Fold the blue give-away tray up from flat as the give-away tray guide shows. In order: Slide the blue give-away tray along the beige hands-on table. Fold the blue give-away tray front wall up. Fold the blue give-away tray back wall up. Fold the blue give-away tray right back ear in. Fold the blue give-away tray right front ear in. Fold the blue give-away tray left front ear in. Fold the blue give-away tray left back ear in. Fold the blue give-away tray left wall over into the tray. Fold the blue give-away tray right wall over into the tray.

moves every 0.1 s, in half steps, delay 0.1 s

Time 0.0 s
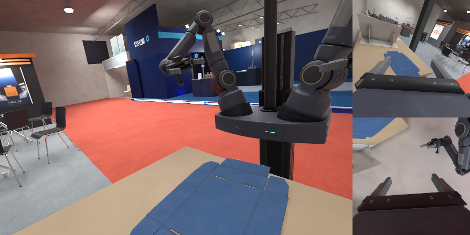C514 R518495430546507411587476543110e546439503 L597513350401507485483476596110e655439394

hold
B500499501
B500495504
R500500502 B499490508
L500498504 B499485513
L500498504 B499480517
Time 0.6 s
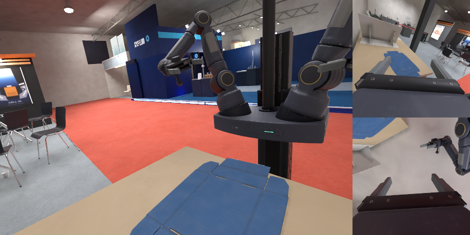C514 R516495431548507412586476545110e542439505 L597513352402507482481476595110e654439398

R500498502 B499476521
B498471526
B498466529
B498461533
B499458536
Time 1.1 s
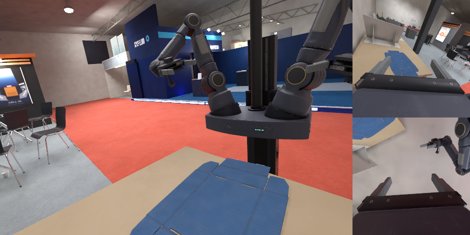C514 R508495434556507418581476553110e527439510 L596513363404507473472476593110e649439414

B499453540
B498449544
B498445548
B498442550
B499439553
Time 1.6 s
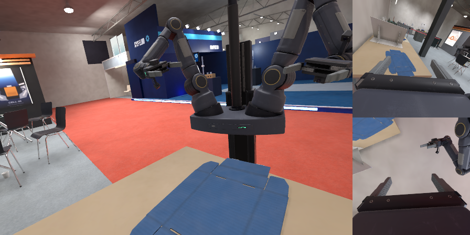C514 R494495436569507428571476566110e499439514 L592513381410507457457476587110e636439440

B499436555
B499434557
B498432558
B498430561
B499426564
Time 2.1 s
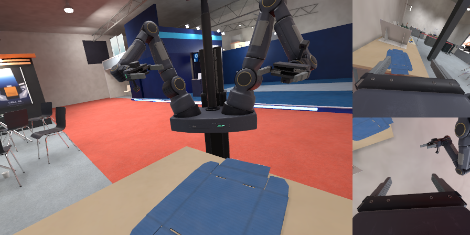C514 R475495436583507444555476580110e464439514 L583513403421507439439476576110e612439470

B499426564
B499424565
B499424565
B499422567
B499424565
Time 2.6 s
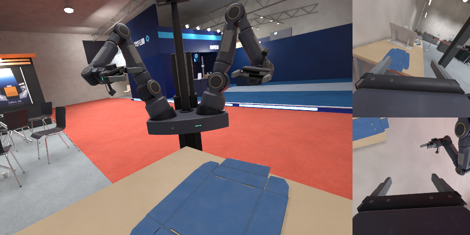C514 R453495431594507466535476591110e425439504 L566513425438507422423476559110e580439497

B499422567
B499425565
B499423567
B499428562
B499428562
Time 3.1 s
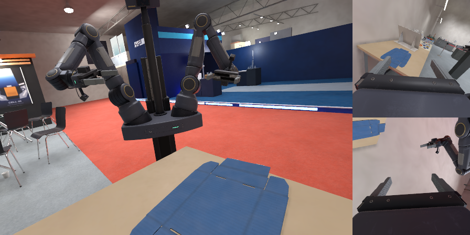C514 R434495421599507489512476596110e389439484 L545513442459507409411476539110e541439515

B499429561
B499431560
B499433557
B498436554
B498440552
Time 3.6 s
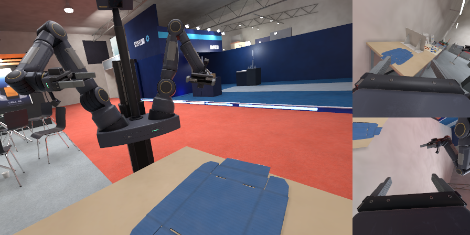C514 R419495408599507511491476597110e361439460 L523513453479507402405476518110e503439523

B499444549
B499446547
B498449544
B498454539
B498458536
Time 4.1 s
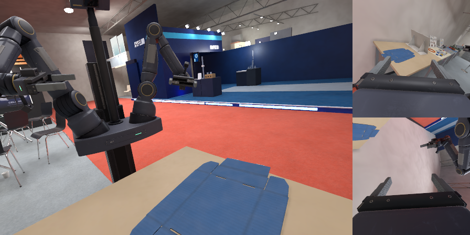C514 R410495396596507528475476594110e344439438 L505513458496507400403476502110e473439524

B498463533
B499467529
B499471524
B499476520
B499481517
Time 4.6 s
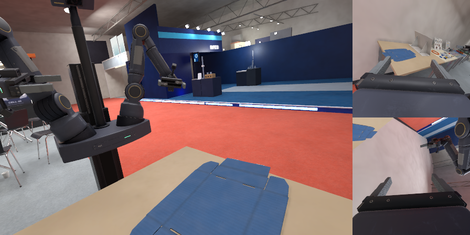C514 R406495388593507537465476591110e336439423 L493513459506507400403476492110e455439521

B499486512
B499491508
hold
hold
hold
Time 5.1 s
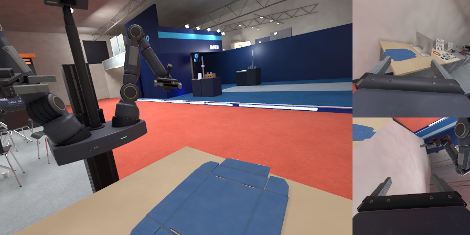C514 R405495386591507540463476590110e334439419 L491513459509507401403476490110e451439521

R558514488495506513460 L492512477512500501460
R611530476487512529460 L485524454526500505460
R634536470484514534460 L482530444532500505460
R636536469484514534500 L482530444532500505460
R634538468486516533460 L482530446532498505460
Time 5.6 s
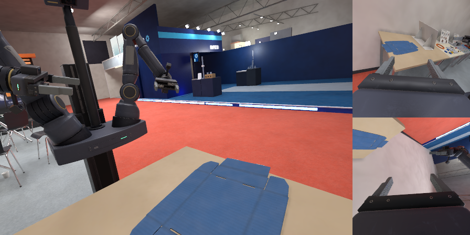C514 R431502381590531531475478594089e336440412 L488519448508527404404475485076e444437520

R630540466486516533460 L484530448532498505460
R627546462485516531460 L482530448532500505460
R628554456485514531460 L482530446532500505460
R620564449487514529460 L482530448532500503467
R609572444487512525469 L483530450530500503500
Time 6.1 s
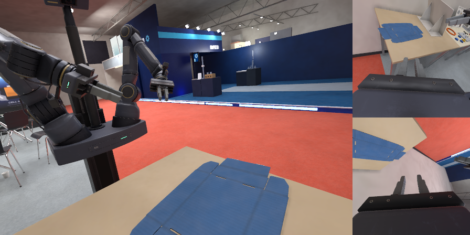C514 R465516370580558515492485599017e357445393 L483527433506554416406476477004e444438522

R597580438490510521500 L483528450526500503500
R592588436490510519500 L483528450524502501500
R573580442493508513500 L487524456518502498500
R560572448493506511500 L488520460513502495500
R554572448493506511500 L488520462509502495500
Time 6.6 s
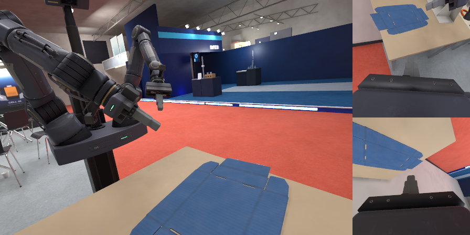C514 R487537354570571506501492600000e385458385 L480535421505569428405481475000e461441519

R565584441493506511500 L489526457501506490500
R574594432495506513500 L493532451496508483500
R574596430495506513500 L499532456488510479500e588544465
R572592433493506513500 L496524461480512478500
R556574446493506511500 L499514472480510482500
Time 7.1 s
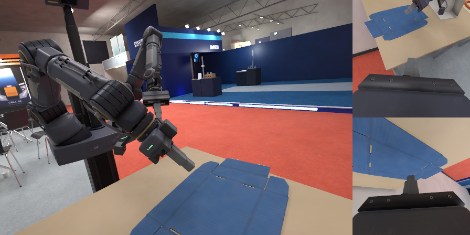C514 R506560337562579499506497600000e411483382 L479542409510564424402494483000e480450510

R543556460495504508500 L498510480485508486500
R521528478496504504500 L495504489493506491500
hold
L498498502498500500500
hold
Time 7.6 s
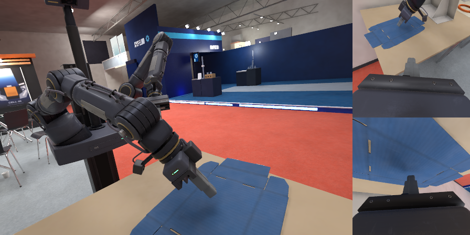C514 R512568332558581495508500600000e419498382 L479544406510557419401500487000e488456509

hold
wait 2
R496498502 L496498502
R494496501
L496498502
hold
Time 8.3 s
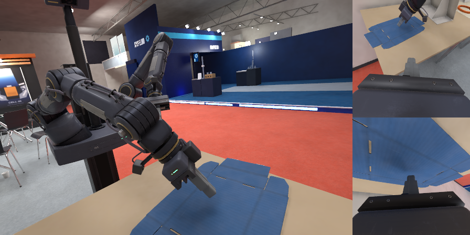C514 R511568332558581495509500600000e418497382 L479544406510557419401500487000e488457509

hold
hold
R500516502
R500534502500498498500
R500538502 L498498500
R498526502
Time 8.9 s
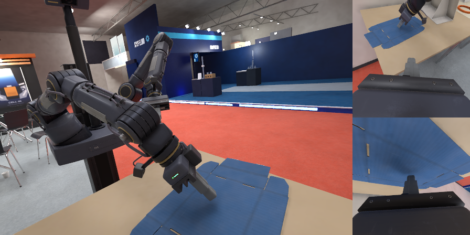C514 R512573332559581496508500600000e419501381 L479544406510557419401500487000e488456509

R496514502
hold
R496512502502500502500
hold
hold
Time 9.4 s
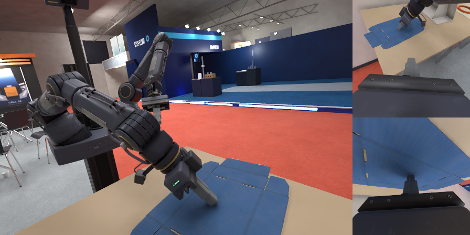C514 R512574332560580495508500600000e419502381 L479544406510557419401500487000e488457509

R477512524500502502500 L488512501498504500500
R457512548500504502500 L478526502496510500500
R442512568502506504500 L471534505492512499500
R435512577504506504500 L469538505492514501500
R435512579504506502500 L467540504492514501500
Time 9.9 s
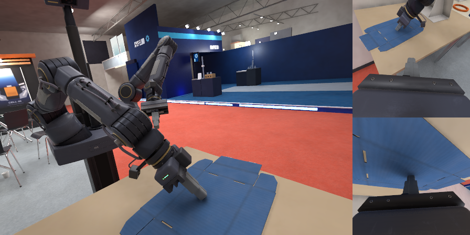C514 R504574341559580493512501599000e413483383 L474550406505554416400499494000e498467508

R431514581502506502500 L466542502492514501500
R431514583502506504500 L464544502490514501500
R431514583502506504500 L465544504490516501500
R431514583502506502500 L465542504492516499500
R431514581504506504500 L465540504492514499500
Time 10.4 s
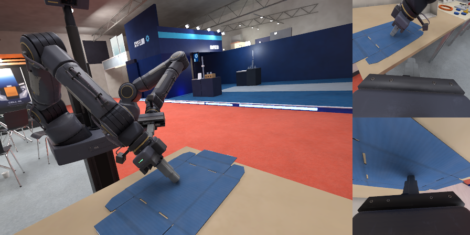C514 R488574360559579488518501598000e403468386 L466561407492547412400499508000e511490508

R431514581506506505500 L465542504492514501500
R433514579505506507500 L467542504492514501500
R436512573503506506500 L465542504492516501500e511582505
R447514561503504506500 L465542504492516501500
R461514544504502504500 L471536505492512499500
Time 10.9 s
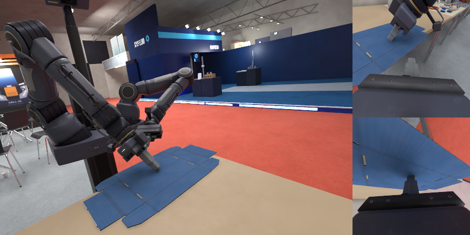C514 R473574379559579484524501597000e395461388 L457573408480540410402499522000e516513510

R479514522 L484516502496506500500
L494504501
hold
hold
R494496499503480508500 L492506497
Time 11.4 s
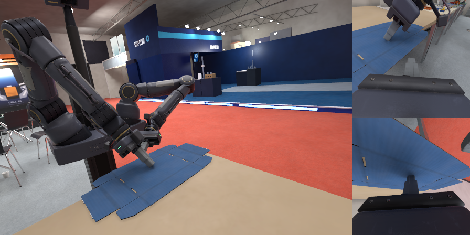C514 R470574382558580484525501597000e395460389 L454576408476538410403500526000e516518511

R497480492501456512500 L487514493500498500500
R502478478499442512500 L485516490
R501488476498438514500e485514470 L485516490500498500500
R501494474496434514500 L485516490500498500500
R501496472496434514500 L485516492500498500500
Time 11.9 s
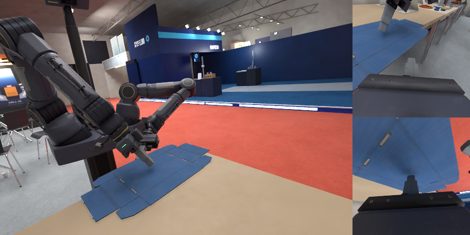C514 R471571377549586511475502597000e391461384 L451581406478537410403500524000e516524505

R501500474496434514500 L485516492
R499506474497436512500 L489516489500498500500
R498520482499454508500 L515506469
R497530490499474506500 L535494454
R500522500500490502500 L530476465
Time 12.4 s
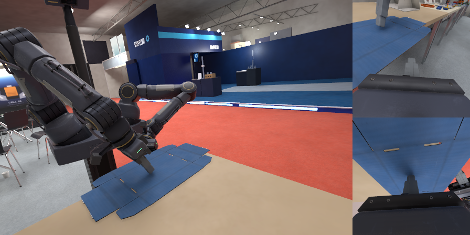C514 R471574371532590528434500575000e396471377 L453583399479538410403500523000e516526500

R498510502 L509462487
L494458497502500496500
L490460497507500491500e495412455
L499462492512504481500
L508464485515508469500
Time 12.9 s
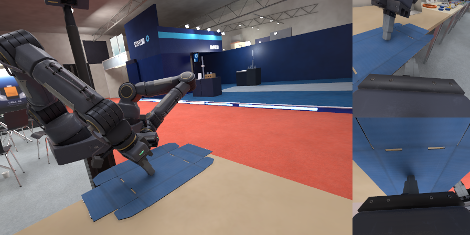C514 R471574371532590528433500574000e396472377 L454574397481543412403505523000e515507492

L519466478516512464500
L523472472516514464500
L526474465518516466500
L527474457518516466500
L525480456518516468500
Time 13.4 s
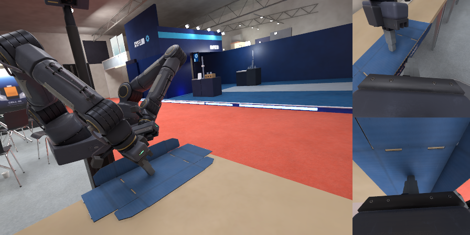C514 R471574371532590528433500574000e396472377 L460567390487562423412529538000e499474478

L526490461517518470500
L528502465515516475500
L527512471512512481500
L522520480511508489500
L515518488
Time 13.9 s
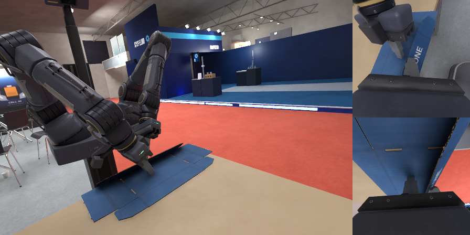C514 R471574371532590528433501574000e396472377 L465568382490574434425538554000e485463468

L502502502498500502500
L486486521489498509500
L467486543488490521500
L455498561493484531500
L452514569495488532500
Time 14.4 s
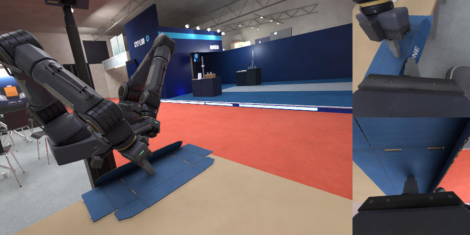C514 R471574371532590528433501574000e396472377 L460566389484568429417530547000e494468476

L457524566495494526500e558560543
L471518541496498514500e532540522
Le513518507
hold
hold
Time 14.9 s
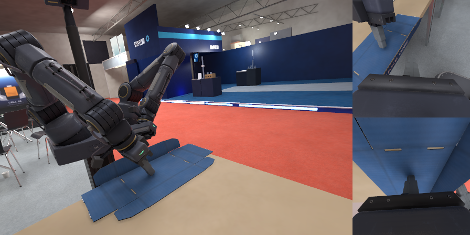C514 R471574371532590528433501574000e396472377 L454570398479564426413522544000e502476482

hold
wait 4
R497462506502500502540 L533500534499498506500
R495418510500500502540 L565500567499498512500
R491400525491502509540 L579498585496500514500
R477418548484504520540 L579498585496500514500
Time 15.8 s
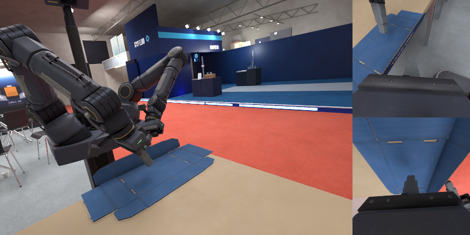C514 R470561373529592526433500574013e393463383 L464570409475562426411516543000e508482504

R466454573474504531532 L580500581496498516500
R456492586468506539500 L578500579496498516500
R459532576468506535500e545478585 L578500579496498514500
R468562555477504526500e552506556 L576500579498500514500
R481572530488502515500 L576500579498500514500
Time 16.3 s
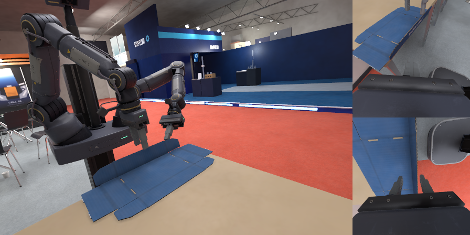C514 R461562391502600502436500577045e401454405 L486570430468556424409505542000e503496542

R493558509 L571500572496500514500
R496534502 L545500547e477524546
L512498515
hold
hold
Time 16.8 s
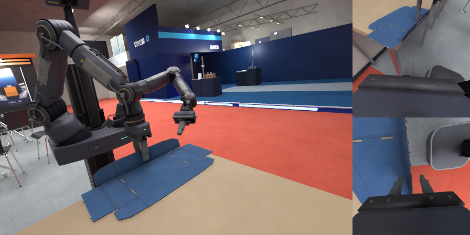C514 R460570392500600500437500577045e406457406 L496570441464553423409500542000e497501552

hold
hold
L496500498
hold
hold
L496498500
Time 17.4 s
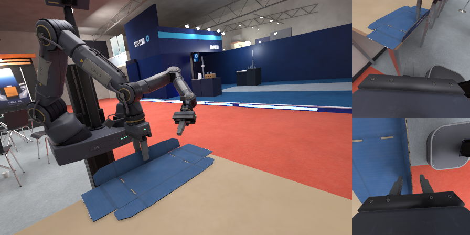C514 R460570392500600500436500577045e406457406 L496570440465553423409500542000e498501552

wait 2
R498500500500500500460
R498500500500500500460
R498498500500500500460
hold
R496498500500500500466
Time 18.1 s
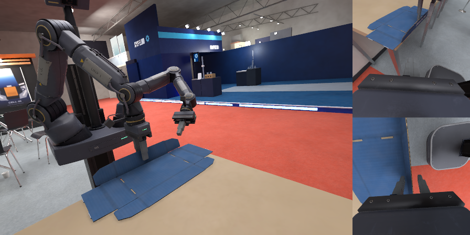C514 R461570392500600500437500577020e406457406 L495570440465553423409500542000e498501552

hold
hold
hold
hold
hold
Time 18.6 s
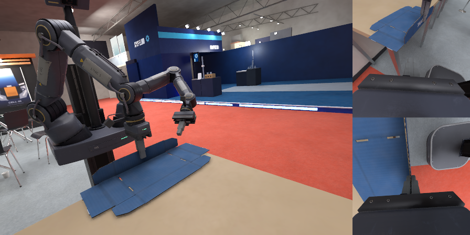C514 R460570392500600500436500577001e406457406 L495570440465553423409500542000e498501551

R503490492496498496500
R512472479489496491500
R514458467485484486500
R502454464486464484500
R494456459486448484500
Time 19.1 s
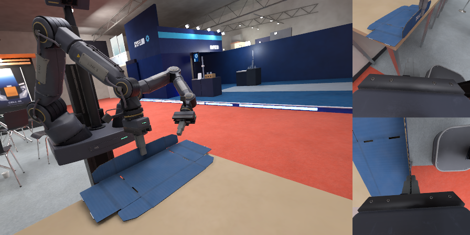C514 R463563386509599492427512568001e400453407 L495570440464553423409500542000e498501552

R491462457489438487500
R493474451493430489500
R496488445496422496500
R500496444500418500500
R504498442500416500500
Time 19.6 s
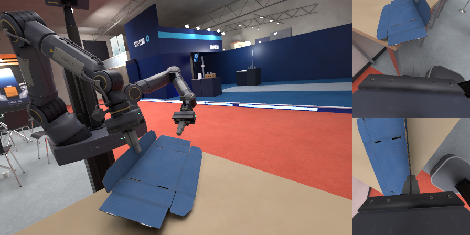C514 R462557373520598498402520509001e389454392 L495570440465553423409500542000e498501552

R510500445500414498500
R516500449500414500500
R519500456500414500500
R522498464498414500500
R525498473498414500500e530564461
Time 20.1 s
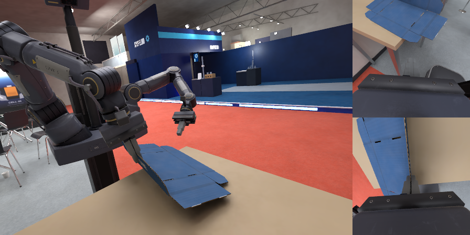C514 R467557360516598514425521437001e390469376 L495570440465553423409500542000e498501552

R528498481500414500500e539566472
R529500489500414500500
R530500499500416498500
R531500511498416498500
R528500519498414500500
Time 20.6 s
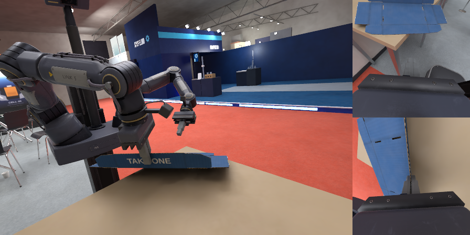C514 R475558358502598521493521403001e402484373 L495570440465553423409500542000e498501552

R525506527496420500500
R523518529490426497500
R519528530487434495500
R515536530483442490500
R510540523483458488500
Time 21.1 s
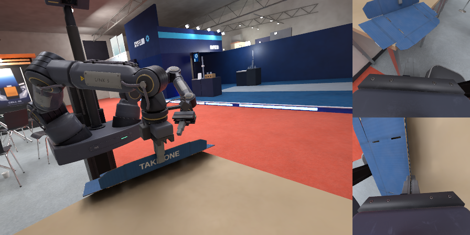C514 R482563366494599510555512417001e411488378 L495570440465553423409500542000e498501552

R507542513481474488500
R504532502487490489500
R500516500495496493500
R496502500498500498500
hold
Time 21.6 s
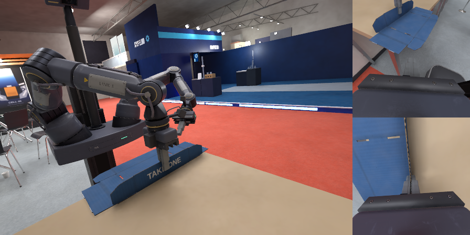C514 R483570367500600500565500424001e409485378 L495570440465553423409500542000e498501552

hold
R498500500500500500540
R498500500500500500540
R498500500500500500540
R496500500500502500540
R496500500500502500540
R498498500500500500533
R498498500
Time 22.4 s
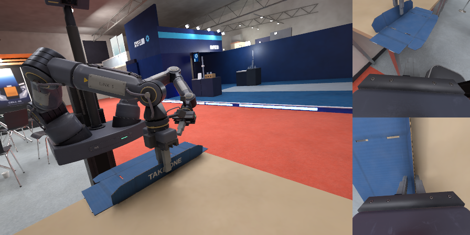C514 R483570367500600500565500424034e409485378 L495570440465553423409500542000e498501552

hold
R496486500 L483502490500498502500
R498462500 L455510473496494502500
R498442502e492482503 L434516461494492501500
R498430502 L428518458494492501500
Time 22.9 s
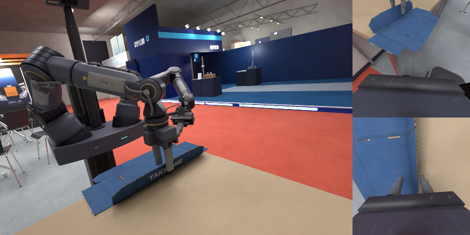C514 R483565367500600500565500424045e408483379 L490571437466551421408500540000e500504550

R496442500 L445514468496496502500
R498470502 L471506485498498502500
L492500497
hold
hold
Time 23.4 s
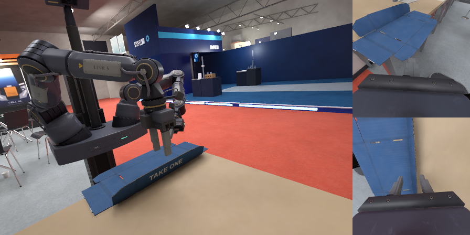C514 R483556367500600500565500424045e407480380 L481574431468549419407500537000e502507547

R475500511514500485460 L464508478496496500500
R453500525525500471460 L432518456492494501500
R441500528532500463460 L413520448492492501500
R444504532532498463500 L415522450494490503500
R457524525525500471500 L419522451494490503500
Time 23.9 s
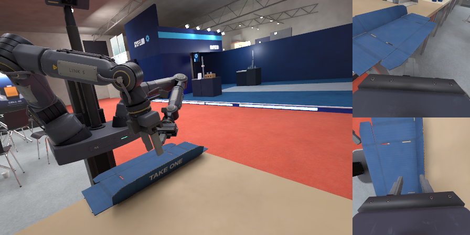C514 R474557372520596517565500424045e386475369 L467578422471544415405501532000e509519536

R470548519518500480500 L419522451492492503500e523584416
R485564510509500489460 L421520451492492501500e514588411
R494572503502500496472 L427520450494492501500e504592412
R498560500 L474510447496494502500e504546430
R498542502 L522494446e509492453
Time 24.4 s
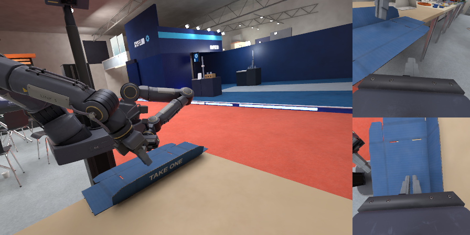C514 R469571375532591527565500424000e381483363 L448584408477538410403500525000e512540515

R498522502 L530474463
L511462487
L498460498504500496500
L492460499507500491500
L497460492510504481500
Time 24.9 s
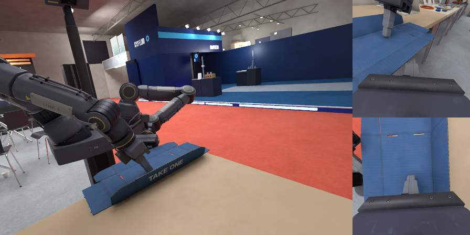C514 R469574375533591527565499424000e381484362 L452576402479539411403501524000e516526507

L508464485513510469500
L519468478516512464500
L523470470516514464500
L526472463516516466500
L523474456518516466500
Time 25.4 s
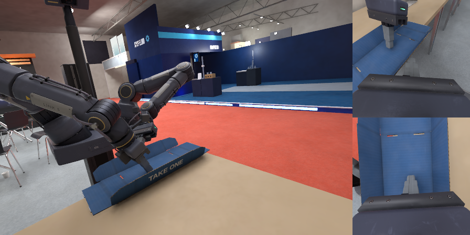C514 R469574375533591527565499424000e381484362 L456568397484556419409523534000e509489489

L523480456518516468500
L524490460517516472500
L528504467515516475500
L527512473512514481500
L524518481511508489500
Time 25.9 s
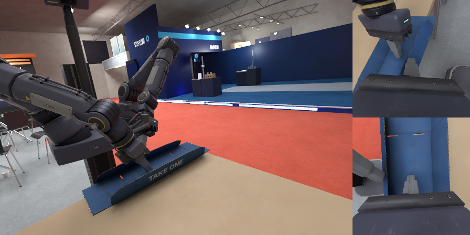C514 R469574375533591527565499424000e381484362 L461567387488571431423538552000e492466474

L520520484509502493500
L518522486506498497500
L515522490504498496500
L515520492
L511514495500498500500
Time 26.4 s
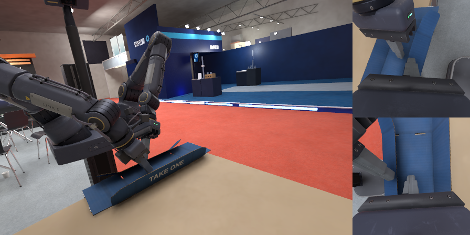C514 R469574375533591526565499424000e381484362 L464569385489576436427537557000e487464469

L497496508494498503500
L483478526485498510500
L464480550485492523500
L457494566491484531500
L454514569495486532500
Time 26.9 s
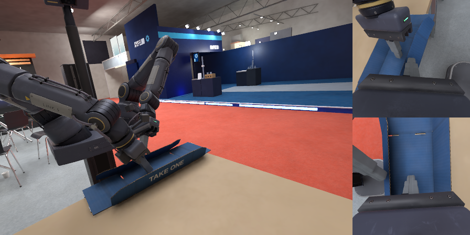C514 R469574375533591527565499424000e381484362 L459566391484569429420533550000e499472482

L456524568495492526500
L471516541496498514500
L486506517
hold
hold
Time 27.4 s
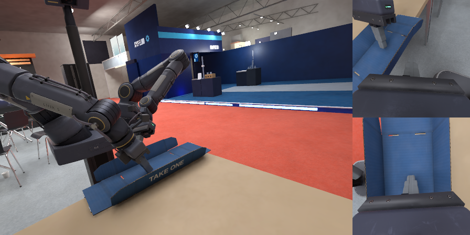C514 R469574375533591527565499424000e381484362 L452569402478564427414522545000e508484490

hold
hold
L502500502
hold
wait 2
L516496516492534481500
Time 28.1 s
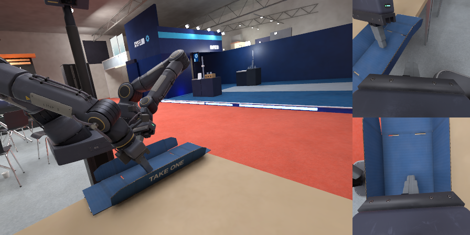C514 R469574375533591527565499424000e381484362 L452570402478564427414522546000e508484490

L535492532484566462500
L548492543481580452500
L544494543481580452500
L546494543481582452500
L546496541483580452500
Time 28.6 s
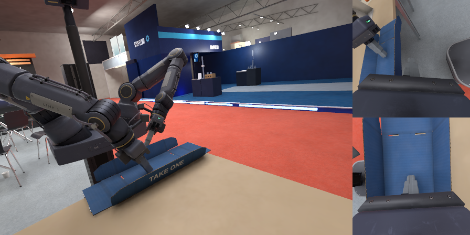C514 R469574375533591527565499424000e381484362 L463568412457567439476557579000e507480506

L554502542481582452500e506516539
L560508543481580452500e509526531
L575520546481580452500e511532525
L584530539483576454500e515536514
L578522503491548473500e517538488
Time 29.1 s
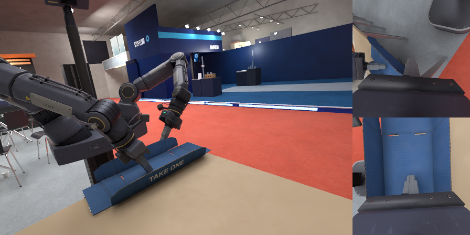C514 R469574375533591527565499424000e381484362 L481572424453579461556561556000e509486515

L565506461497518490500e516532460
L536490427e513520437
L512488413e510518425
L479488401e505514414
L456490409e499508415
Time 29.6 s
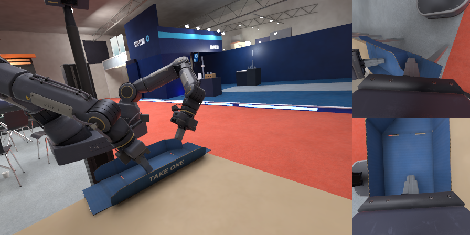C514 R469574375533591527565499424000e381484362 L490571406453581464563559550000e512492499

L431496446
L419502485
L435504507
L462502512
L485500508
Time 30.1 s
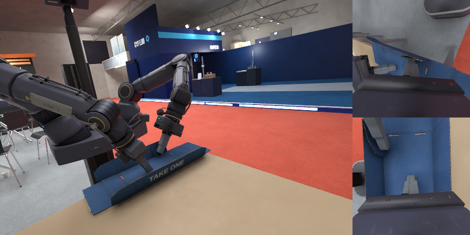C514 R469574375533591527565499424000e381484362 L474571400454581463563559550000e510489492

L500500504
L529496493
L560492488
L571490510
L567484535e507510543
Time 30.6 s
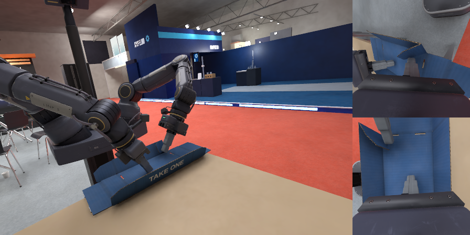C514 R469574375533591527565499424000e381484362 L484570400454581463563559550000e511491494

L540460541
L523436525
L540446480
L575472440
L594488418
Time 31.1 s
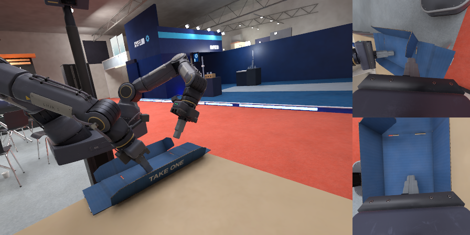C514 R469574375533591527565499424000e381484362 L498559400454581463563559550000e511490495

L592492417
L585500421e495562399
L576516430
L551556455500500498500
L520594482
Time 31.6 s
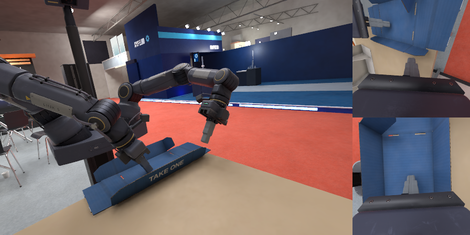C514 R469574375533591527565499424000e381484362 L519563382453581464563559550000e509505471

L484578520
L456528552
L436492553e518460576
L422482530e507464549
L411482504
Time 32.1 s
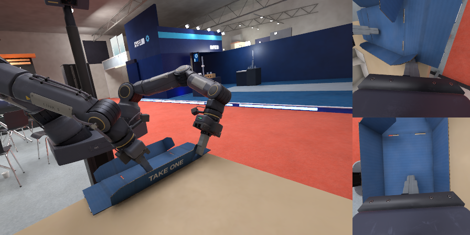C514 R469574375533591527565499424000e381484362 L507571390454581464563559550000e512502483

L409488486
L430496458
L461504431
L487508436
L496506459
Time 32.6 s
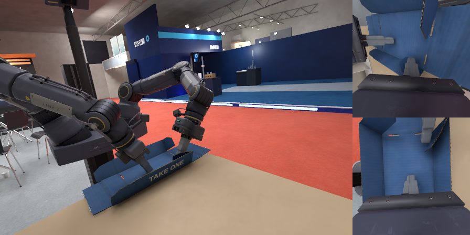C514 R469574375533591527565499424000e381484362 L493571378454581464563559550000e509501474

L502502484
L502500498
L499496526
L500490558
L523486569e517486564
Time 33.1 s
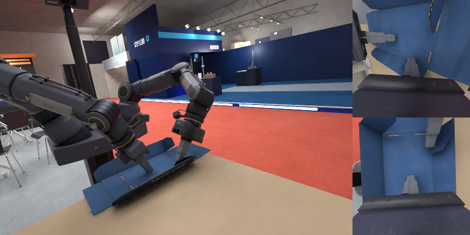C514 R469574375533591527565499424000e381484362 L493570382454581464563559551000e510499477

L550486560
L550466536
L533440514
L516448502
L504478500
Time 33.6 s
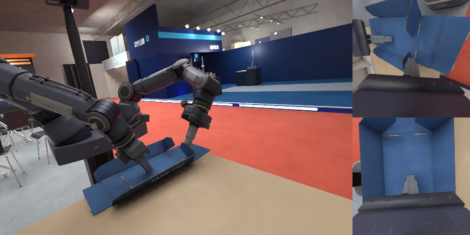C514 R469574375533591527565499424000e381484362 L503561390454581463563559550000e511495485

hold
hold
hold
hold
L491474491513478511540
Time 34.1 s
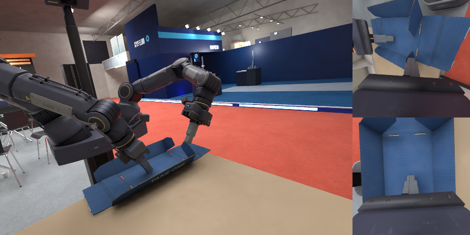C514 R469574375533591527565499424000e381484362 L503560390454581464563559550000e511495485

L484452478526456523540
L475462467535440530540
L472490465542430537540e484490462
L472504463544424539540e486498460
L472506461544424539540e484496460
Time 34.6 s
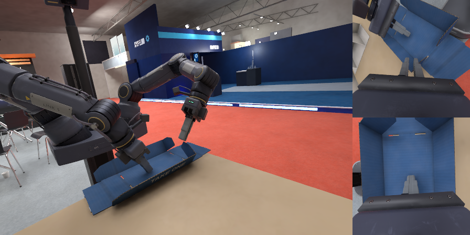C514 R469574375533591527565499424000e381484362 L497555382451579463508546588026e507489477

L470506459546422539540e482494458
L470514461544426537540
L466534458539434532532
L460556457531444528500
L465564468518466516500
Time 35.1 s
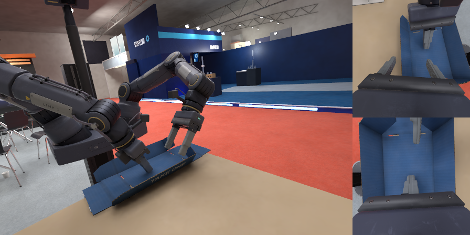C514 R469574375533591527565499424000e381484362 L489562370450577461442504582087e502490465

L476554481
L487532493500498502500
hold
hold
hold
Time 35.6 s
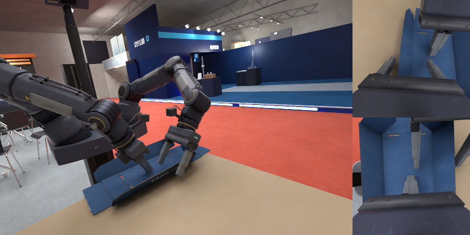C514 R469574375533591527565499424000e381484362 L486570368449576460438500578087e502494462

hold
L500498500500500498460
L500498500500500500460
L498498502500500500460
L498500502
hold
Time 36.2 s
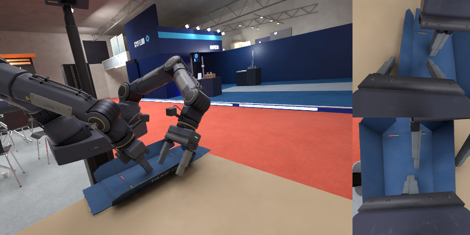C514 R469574375533591527565499424000e381484362 L485570367450577460438500578077e502494462

L500498502500500500460
L500498502500500500460
L498500502500500500460
L498500500500500500460
L498500502500500500462
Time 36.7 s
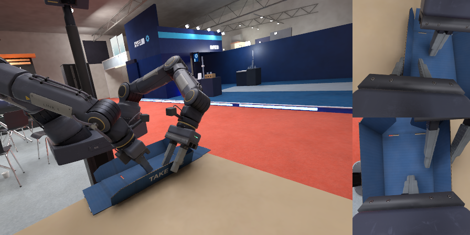C514 R469574375533591527565499424000e381484362 L486570367450577460438500578023e502494462

hold
hold
R496504504504502502500
R488470497511520507500
R477434489523542513500 L500496500
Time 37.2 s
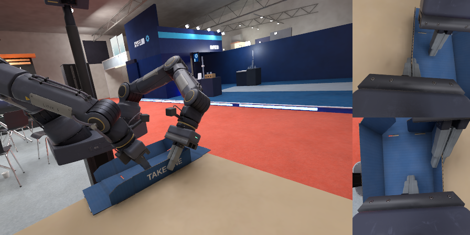C514 R468573375532590529561504421000e380483363 L486570367449577460438500578001e502494462

R470424479532562518500 L500496502
R467444472538574520500
R468456464542582523500e464482502
R471462455544582523500
R478476425544580523500
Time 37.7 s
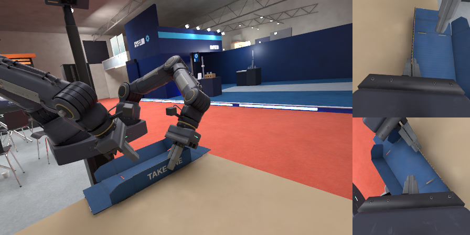C514 R461558366537586536495540408000e370474365 L486570367450577460438500578001e502494462

R487492398542578523500
R491506384540578522500
R492520386538574520500
R494560427523548513500
R493596471510522505500
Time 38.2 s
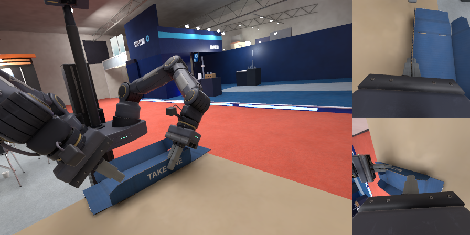C514 R458562339546581537438559448000e372484360 L486570367450577460438500578001e502494462

R480576516
R469532543
R475506566498500500500
R493504582
R518502589
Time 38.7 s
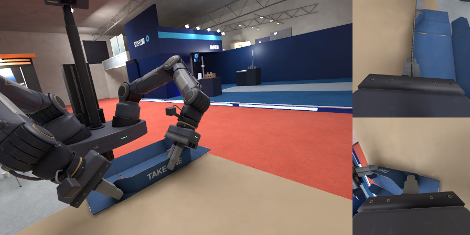C514 R454573351546581536436559450000e368482360 L485570367450577461438500579001e502494462

R539500581
R561496547
R573492512
R557492492
R527496493
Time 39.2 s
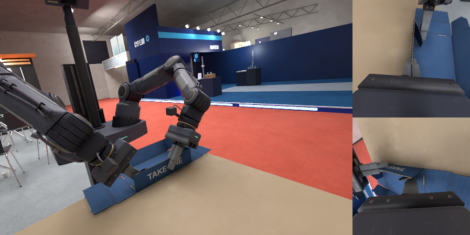C514 R468572361546581537436559450000e379482362 L486570367450577460438500578001e502494462

R509496495
R496498502
R471502511
R444504514
R430500492
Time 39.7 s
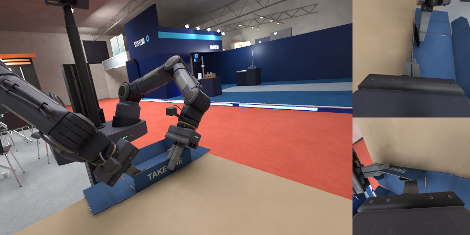C514 R464573362546581536436559450000e375481362 L486570367450577460438500578001e502494462

R433488467e447496492
R458450463
R474416479
R457428525
R422466568
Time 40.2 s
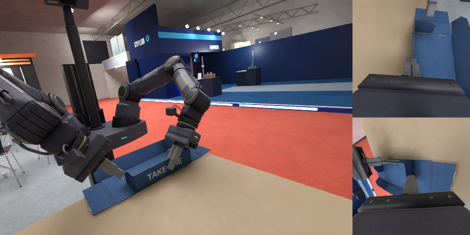C514 R451560357546581536436559450000e363472365 L486570367450577460438500578001e502494462

R404486590
R401490592
R404500590
R413520581
R446564552
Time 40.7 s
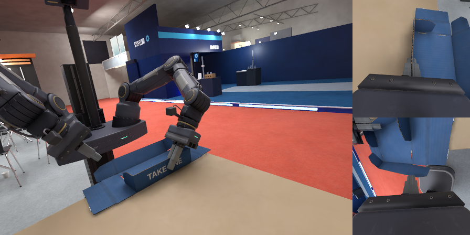C514 R426560380546581536436559450000e344459377 L486570367450577460438500578001e502494462

R485598512
R522572464
R550520431
R569482437
R580474467e552514486
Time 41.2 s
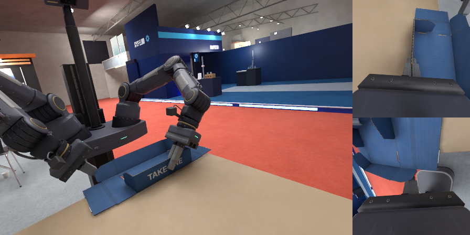C514 R432572371546581536436559450000e352470367 L486570367450577460438500578001e502494462

R595478496
R595486518
R571498552
R536506574
R509508563
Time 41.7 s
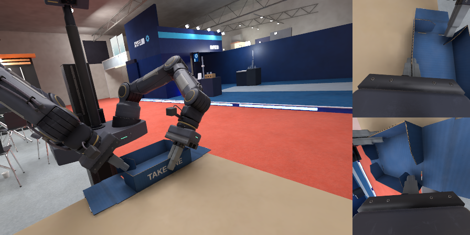C514 R452570379546581537436559450000e366471366 L486570367450577460438500578001e502494462

R498506536
R496502516
R496500502
R499492470
R495486439
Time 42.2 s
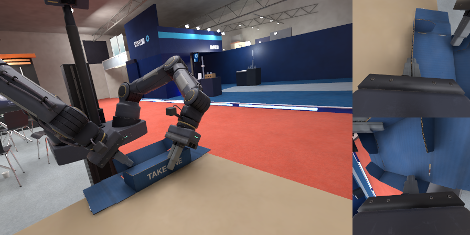C514 R452570382546581536436559450000e367470367 L486570367449577460438500578001e501494462

R469484432
R441486449
R415488483
R407492520
R425500564
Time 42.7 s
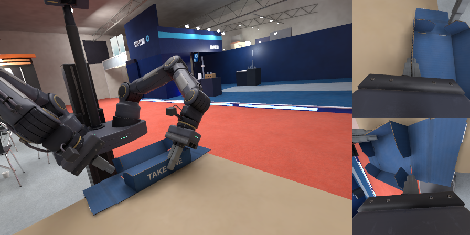C514 R436567373546581536436559450000e353467368 L486570367450577460438500578001e502494462

R454508590
R479508566
R493502527
hold
hold
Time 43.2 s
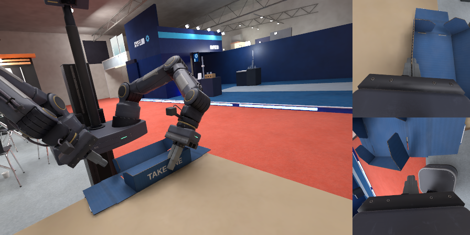C514 R429569385546581536436559450000e349464371 L486570367450577460438500578001e502494462

hold
hold
hold
R502500502
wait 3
R522504519488500515540e551484514
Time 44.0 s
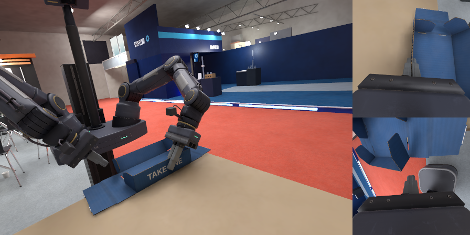C514 R430569385546581536436559450000e350464371 L486570367450577460438500578001e502494462

R547508533477500530540e601466529
R557504512479500524540e596480523
R553500476491500511540
R534500464
R517498476
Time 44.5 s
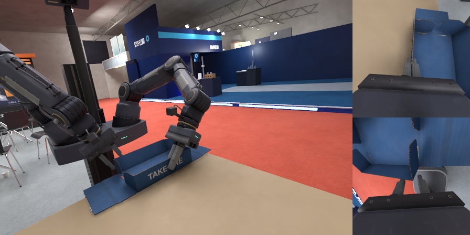C514 R442570385533591527429542444045e367462374 L486570367450577460438500578001e502494462

R482498498
R446498514
R443510506504512484500
R462524484509526469500
R469534468515532459500
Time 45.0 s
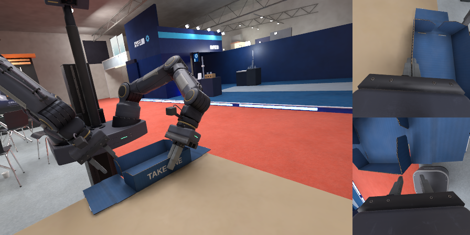C514 R433573383545585526429552452045e355464371 L486570368450577460438500578001e502494462

R474532465513534457500
R474532465513536457500
R472532465515536457500
R468532460515538453500
R467534454516542449500
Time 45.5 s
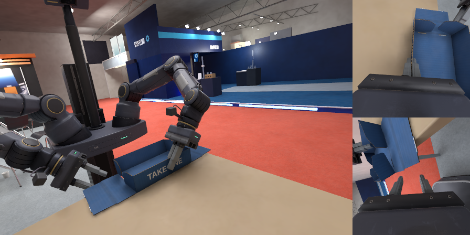C514 R426582374581557515445582482045e315502363 L486570367450577460438500578001e502494462

R486534442515540453500
R513532435512534461500
R521512454507522475500
R510484485503508490500
R498450498501498508500
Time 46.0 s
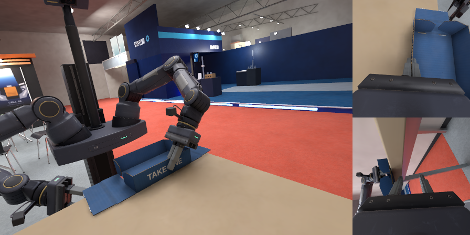C514 R427586361595531497469595501045e299540377 L486570367450577460438500578001e502494462

R494424497500492522500
R502424500498486534500
R513438505497480542500e596286454
R519446506497476548500e617302479
R530448499492470553500e635326497
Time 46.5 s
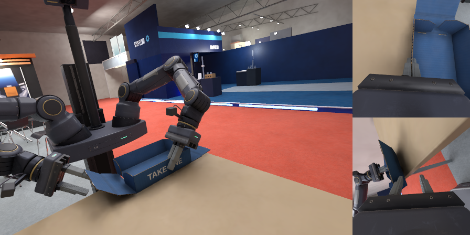C514 R428569361580559509442581493045e317491366 L486570367449576460438500578001e502494462

R543452493488462557500e644368504
R550454487485458561500e639422499
R555458490477454562500e643454496
R563464497469448563500e657472497
R566472507465450559500
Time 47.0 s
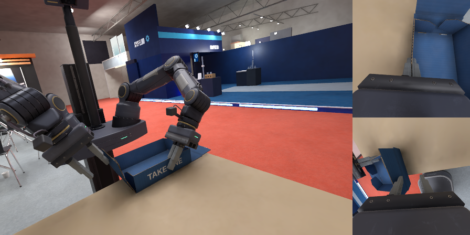C514 R442557359532593518420536452045e354470366 L486570367450577460438500578001e502494462

R556484520471470547500
R543496529476490534500
R531506526481498524500
R524514521486500517500
R517520514
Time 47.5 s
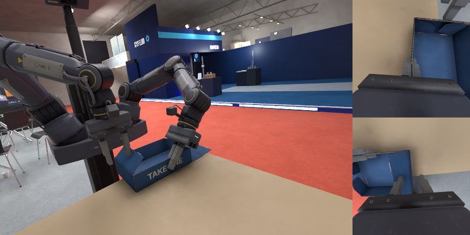C514 R453556364501600500421501438044e380468372 L486570368449576460438500579001e502494462

R511526511
R505528507
R503528506
R500526504
R498526502
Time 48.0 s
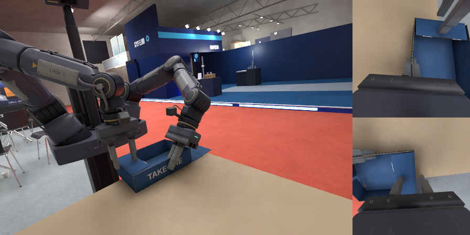C514 R455562366501600500421500438045e384470371 L486570367450577460438500579001e502494462

R496524500
R496518500
hold
R498502502
hold
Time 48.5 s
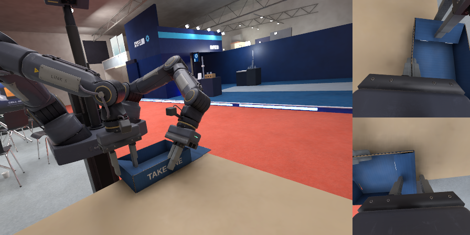C514 R455566365500600500421500438045e384472371 L486570367450577460438500579001e502494462

hold
hold
R496508500
R494516497e501516490
R492522497
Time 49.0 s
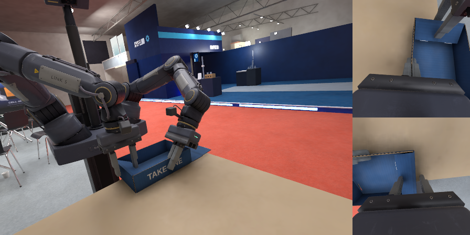C514 R454568365500600500421500438045e384473370 L486570367449577460438500578001e502494462

R490522495
R489518495
R490514495
R494506497
R496502498
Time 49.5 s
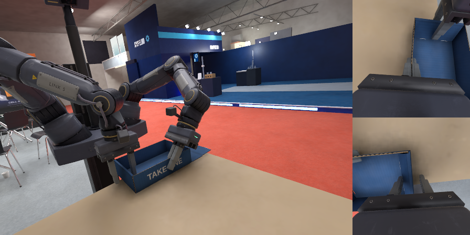C514 R452572364500600500421500438045e384475369 L486570367450577460438500578001e502494462

hold
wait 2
R498498502500500500460
R498498502500500500460
R498498502500500502460
hold
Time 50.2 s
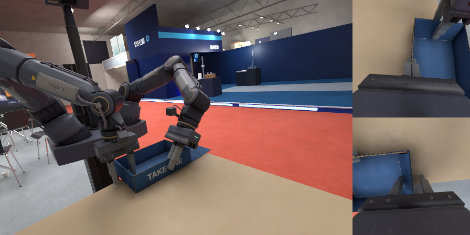C514 R452572364500600500421500438045e384475369 L486570367450577460438500578001e502494462

R498500500500500500460
R496500500
hold
hold
hold
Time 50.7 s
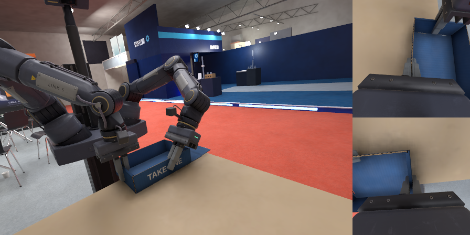C514 R452572364500600500422500438006e384475368 L486570367450577460438500578001e502494462

hold
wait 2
R500504500500500500507
R500508500
R498514500
R498518502
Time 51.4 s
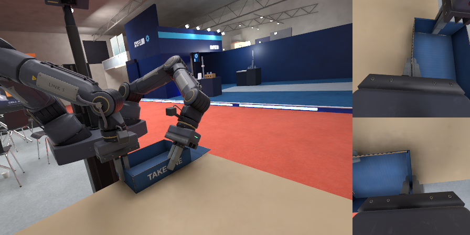C514 R452572364500600501422500438006e384475368 L486570367450577460438500578001e501494462

R498522502
R498520502500500500507
hold
hold
R498506502
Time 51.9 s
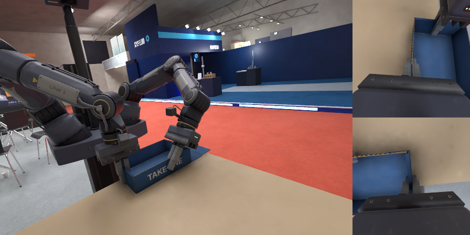C514 R452574364501600500422500438007e384476368 L486570367450577460438500578001e501494462

R498502502
R498500502
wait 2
R498500502500500502524 L498496502498502500540
L498498502498502500540
L500498502500500500540
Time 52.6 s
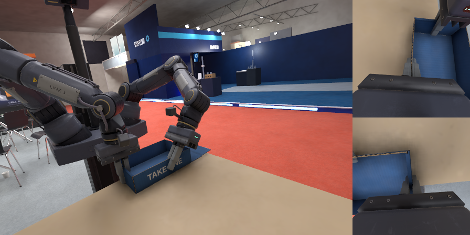C514 R452574364500600500422500438006e385476368 L486570367450577460438500579005e501494462

R498500502500500500500 L500498502500500502540
hold
hold
hold
hold
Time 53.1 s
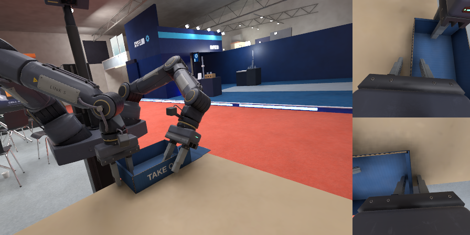C514 R452574364500600500422500438030e384476368 L486570367449576460438500579045e502494462

R500480502 L507478509
R500448502 L522440522
R500424502 L525422545494502495500
R498418502 L512436572485506490500e517446586
R500436502 L494462590475510487500e520454611
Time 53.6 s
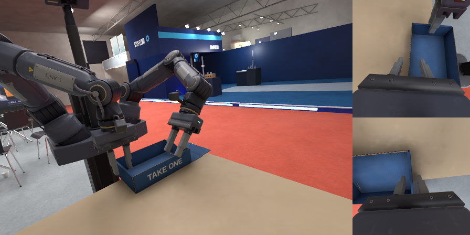C514 R452561364500600500422500438030e381469371 L490557376451576457440506579045e503484474

R500470502 L483482597471510485500e515462618
L477490600470510483500
R498498500 L475492604468512480500
L473492602468512482500
L473492602468512482500
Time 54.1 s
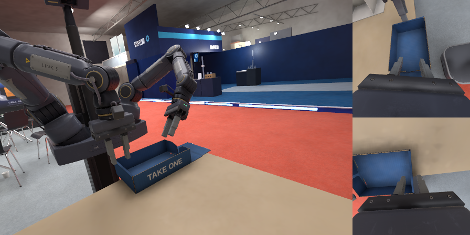C514 R452557364500600500422500438030e380468372 L484554403458569441451538578045e504476506

L477492580475510487500
L488496537489506495500
hold
hold
hold
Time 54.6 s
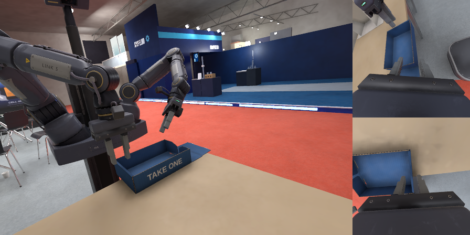C514 R452557364500600500422500438030e380468372 L481553413460564435457550575045e503477519

L498498502
L498498502
R496498500 L498498502
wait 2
L498498502
hold
R502500504502500498470 L502502504496500496500
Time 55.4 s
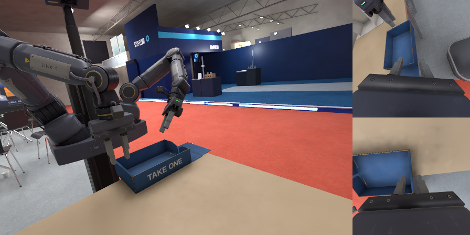C514 R452557364500600500422500438030e380468372 L481553413459564435457549576045e503477519

R520502518507500489500 L516516520478504479500e510542551
R540506535514500479500 L532532540458506461500
R548512543519500478500e500528480 L543538551447508452500
R544522539516500480500e505534476 L542540553443508450500
R528538523512500485500 L543546549445508450500
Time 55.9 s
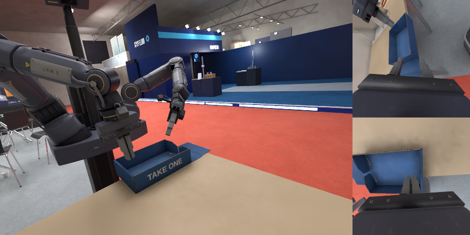C514 R460559371513599510423516439000e380473369 L488560421473552419479579557045e503501544

R513552511 L537560546451506454500e442700604
R502560502 L525586531467504468500
R498558502 L511602509484502484500
R498546500 L509594473
R498532500 L514570449
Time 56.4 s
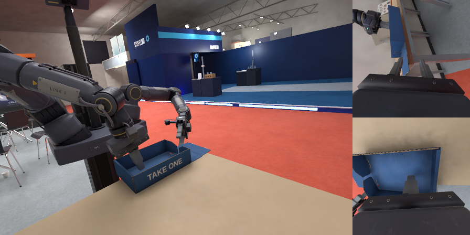C514 R463573373517598514424522439000e384480366 L496581428481530407506595530045e492543556

R498516498 L508528461
L502484486504500500500
R496510500 L500442500512504497500
L504422498525508495500
L507424489537516490500
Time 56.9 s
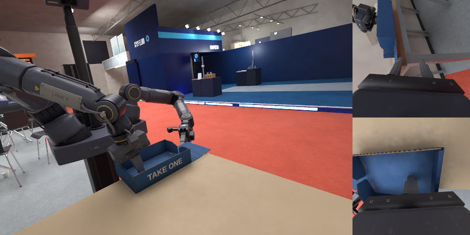C514 R463575373518597514424522439000e384480365 L498579422479536409508593535045e502528548

L512434479548524485500
R496510500 L514442467553530480500e522316374
L507446454555538474500
L504448446560546468500
L495450437561552460500
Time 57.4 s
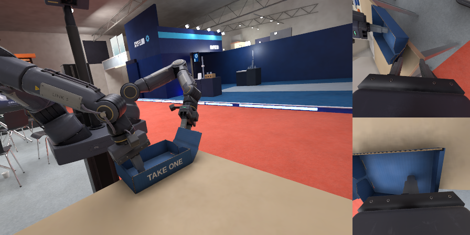C514 R464575373518597514424522440000e384480365 L501564414469576443537565567045e508483513

L485460434555556454500e471450326
L477468435549554453500e464474335
R496510500500500500500 L466482446541532458500e458482367
L460494461530512467500e457484399
L465506474519502476500e466492428
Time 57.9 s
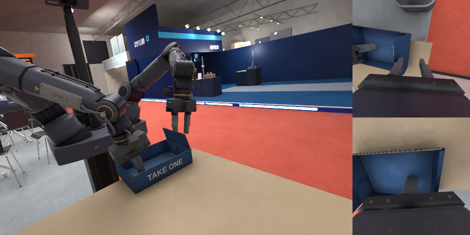C514 R464575373518597514424523440000e384480365 L496555399491599492578512562045e498474476

L476514483512500485500
L481522490507500493500
L485526492
L490526495
L494526497
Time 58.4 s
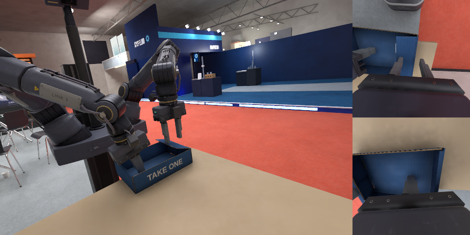C514 R464575373518597514424523440000e384480365 L491559395500600500578500562045e495475468

L496526500
L498524502
L502522504
L502520504
L504518504
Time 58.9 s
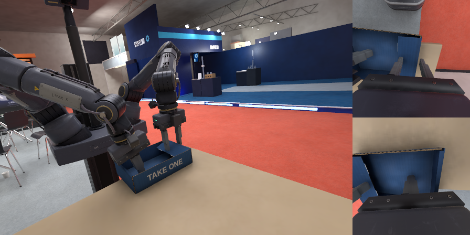C514 R464575373518597514424523440000e384480365 L491566394500600500578500562045e496477467

L504518504
R496506500 L505520507
L505520507
L507518507
R496506500 L507512507
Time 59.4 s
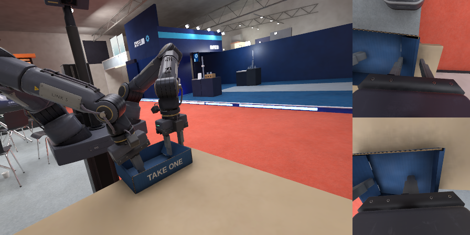C514 R464575373518597514424523440000e384480365 L492571396500600500578500562045e497479467

hold
L502502502
L500500502
hold
hold
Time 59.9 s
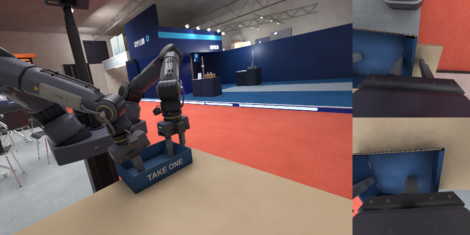C514 R464575373518597514424523440000e384480365 L493572396500600500578500562045e498480467

L500500502500500500460
L500500502500500500460
L498500502500500498460
L498498502500500498461
hold
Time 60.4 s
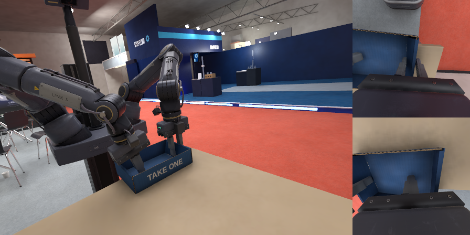C514 R464575373518597514424523440000e384480365 L492572396500600499579501562014e497479467

hold
hold
R496506502
hold
hold
L498508500500500500507
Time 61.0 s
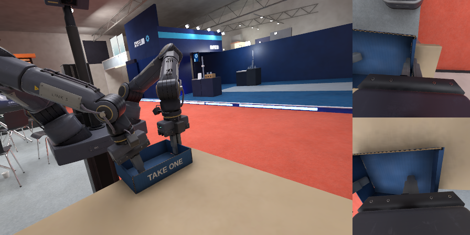C514 R464575373518597514424523440000e384480365 L493571396501600500578499562006e497479467

L498512500
L498516500
L498520500
L498524500e509520495
L498522500
L498518500500498502507
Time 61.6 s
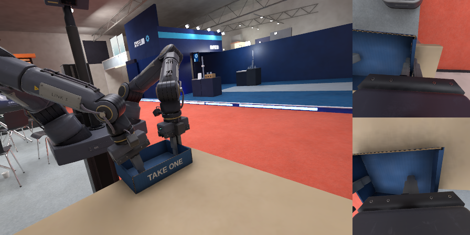C514 R464575373518597514424523440000e384480365 L493573396501600500579499562007e498481467

hold
L498506502
L496500502
L496498502
hold
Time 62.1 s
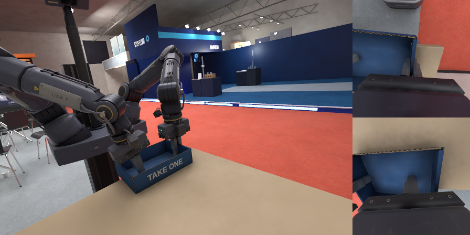C514 R464575373518597514424523439000e384480365 L493574396500600500578500562006e498481467

hold
R496472502 L498498500
R498438498 L500498496
R512416481 L516498480
R516418462e496492502 L535498460
R492436447 L544500446
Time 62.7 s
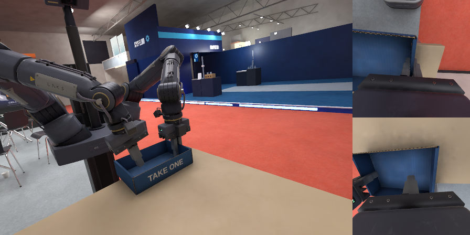C514 R465562370518597514424522440000e382476367 L495574393500600500578500562006e498484464

R462456444 L542498448
R464474464 L526498469
R485490490
L502498502
hold
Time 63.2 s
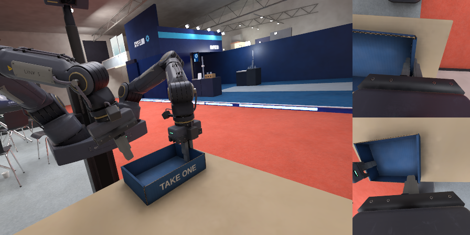C514 R460554361518597514424523439000e376474367 L502574385500600500578500562006e497488459

hold
hold
hold
R500500500
hold
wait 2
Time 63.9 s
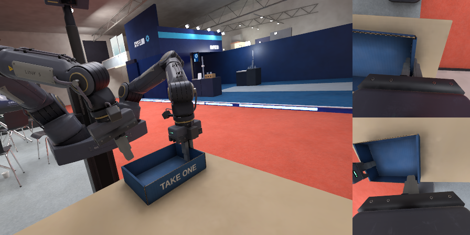C514 R460554361518597514424522440000e376474366 L503574385500600500578500562006e497488459

R498500502500500500540 L498498502500500500539
R498500502500500500540
R498500502500500500540
R500498502500500500540
R500498502500500500540
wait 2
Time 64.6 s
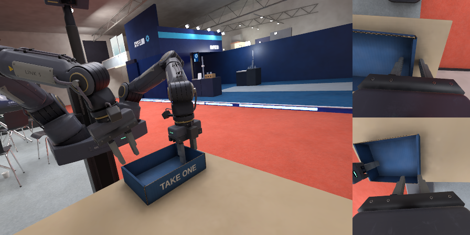C514 R460554361517597514424522440045e376474366 L502574385500600500578500562045e497488459

hold
R489494505503508492500 L500474502
R475488509506520479500 L500428500
R462482512509530469500 L495398510491494505500e500456536
R458480512510534467500 L489402527480484514500e516452576
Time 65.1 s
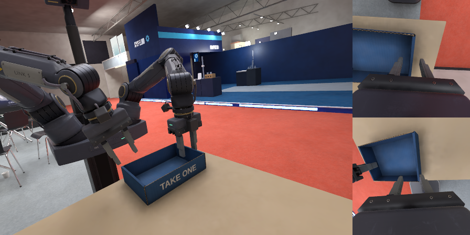C514 R456553362532594515420535451045e365470367 L502561385499600498577502563045e496482462

R460478512510534467500 L491428545467472523500
R462478512509532469500 L488456555457464527500
R461480510512534467500 L487470561450460531500
R461480510512532467500 L485474561448460533500
R457478509512534467500 L487472563448458535500
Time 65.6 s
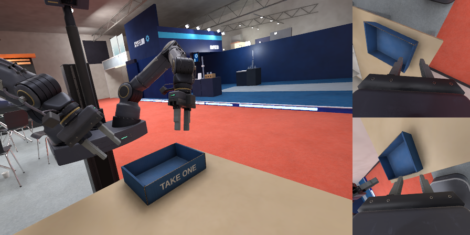C514 R445547364562578508424562481045e342463373 L499549399483589457549545574045e501471498

R459478510510534467500 L489472563448458535500e500514649
R463482506509530471500 L492474557454464531500
R471486505506522479500 L495478546463472524500
R480490502505514487500 L497486528476482515500
R492494501503506492500 L498494514489492507500
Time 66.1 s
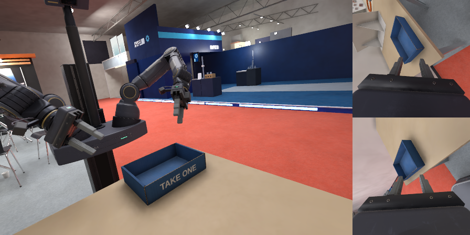C514 R437543366578562497438578502045e326464379 L497543412483563424515578561045e499476528

R498498500
hold
hold
hold
hold
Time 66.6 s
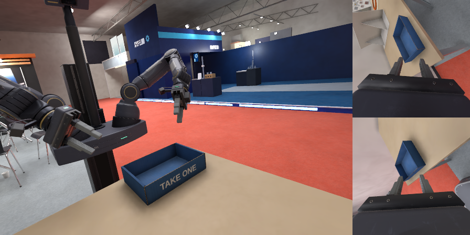C514 R437543366579561497439579503045e325465378 L497543412483562423513579560045e499476529

hold
hold
hold
hold
hold
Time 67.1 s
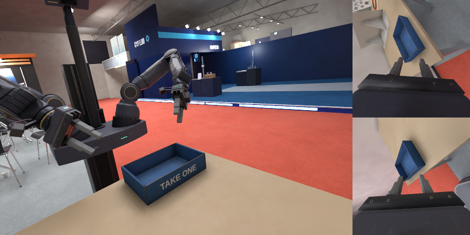C514 R437543366579561497439579503045e325465378 L497543412483562423514579560045e499476529

done
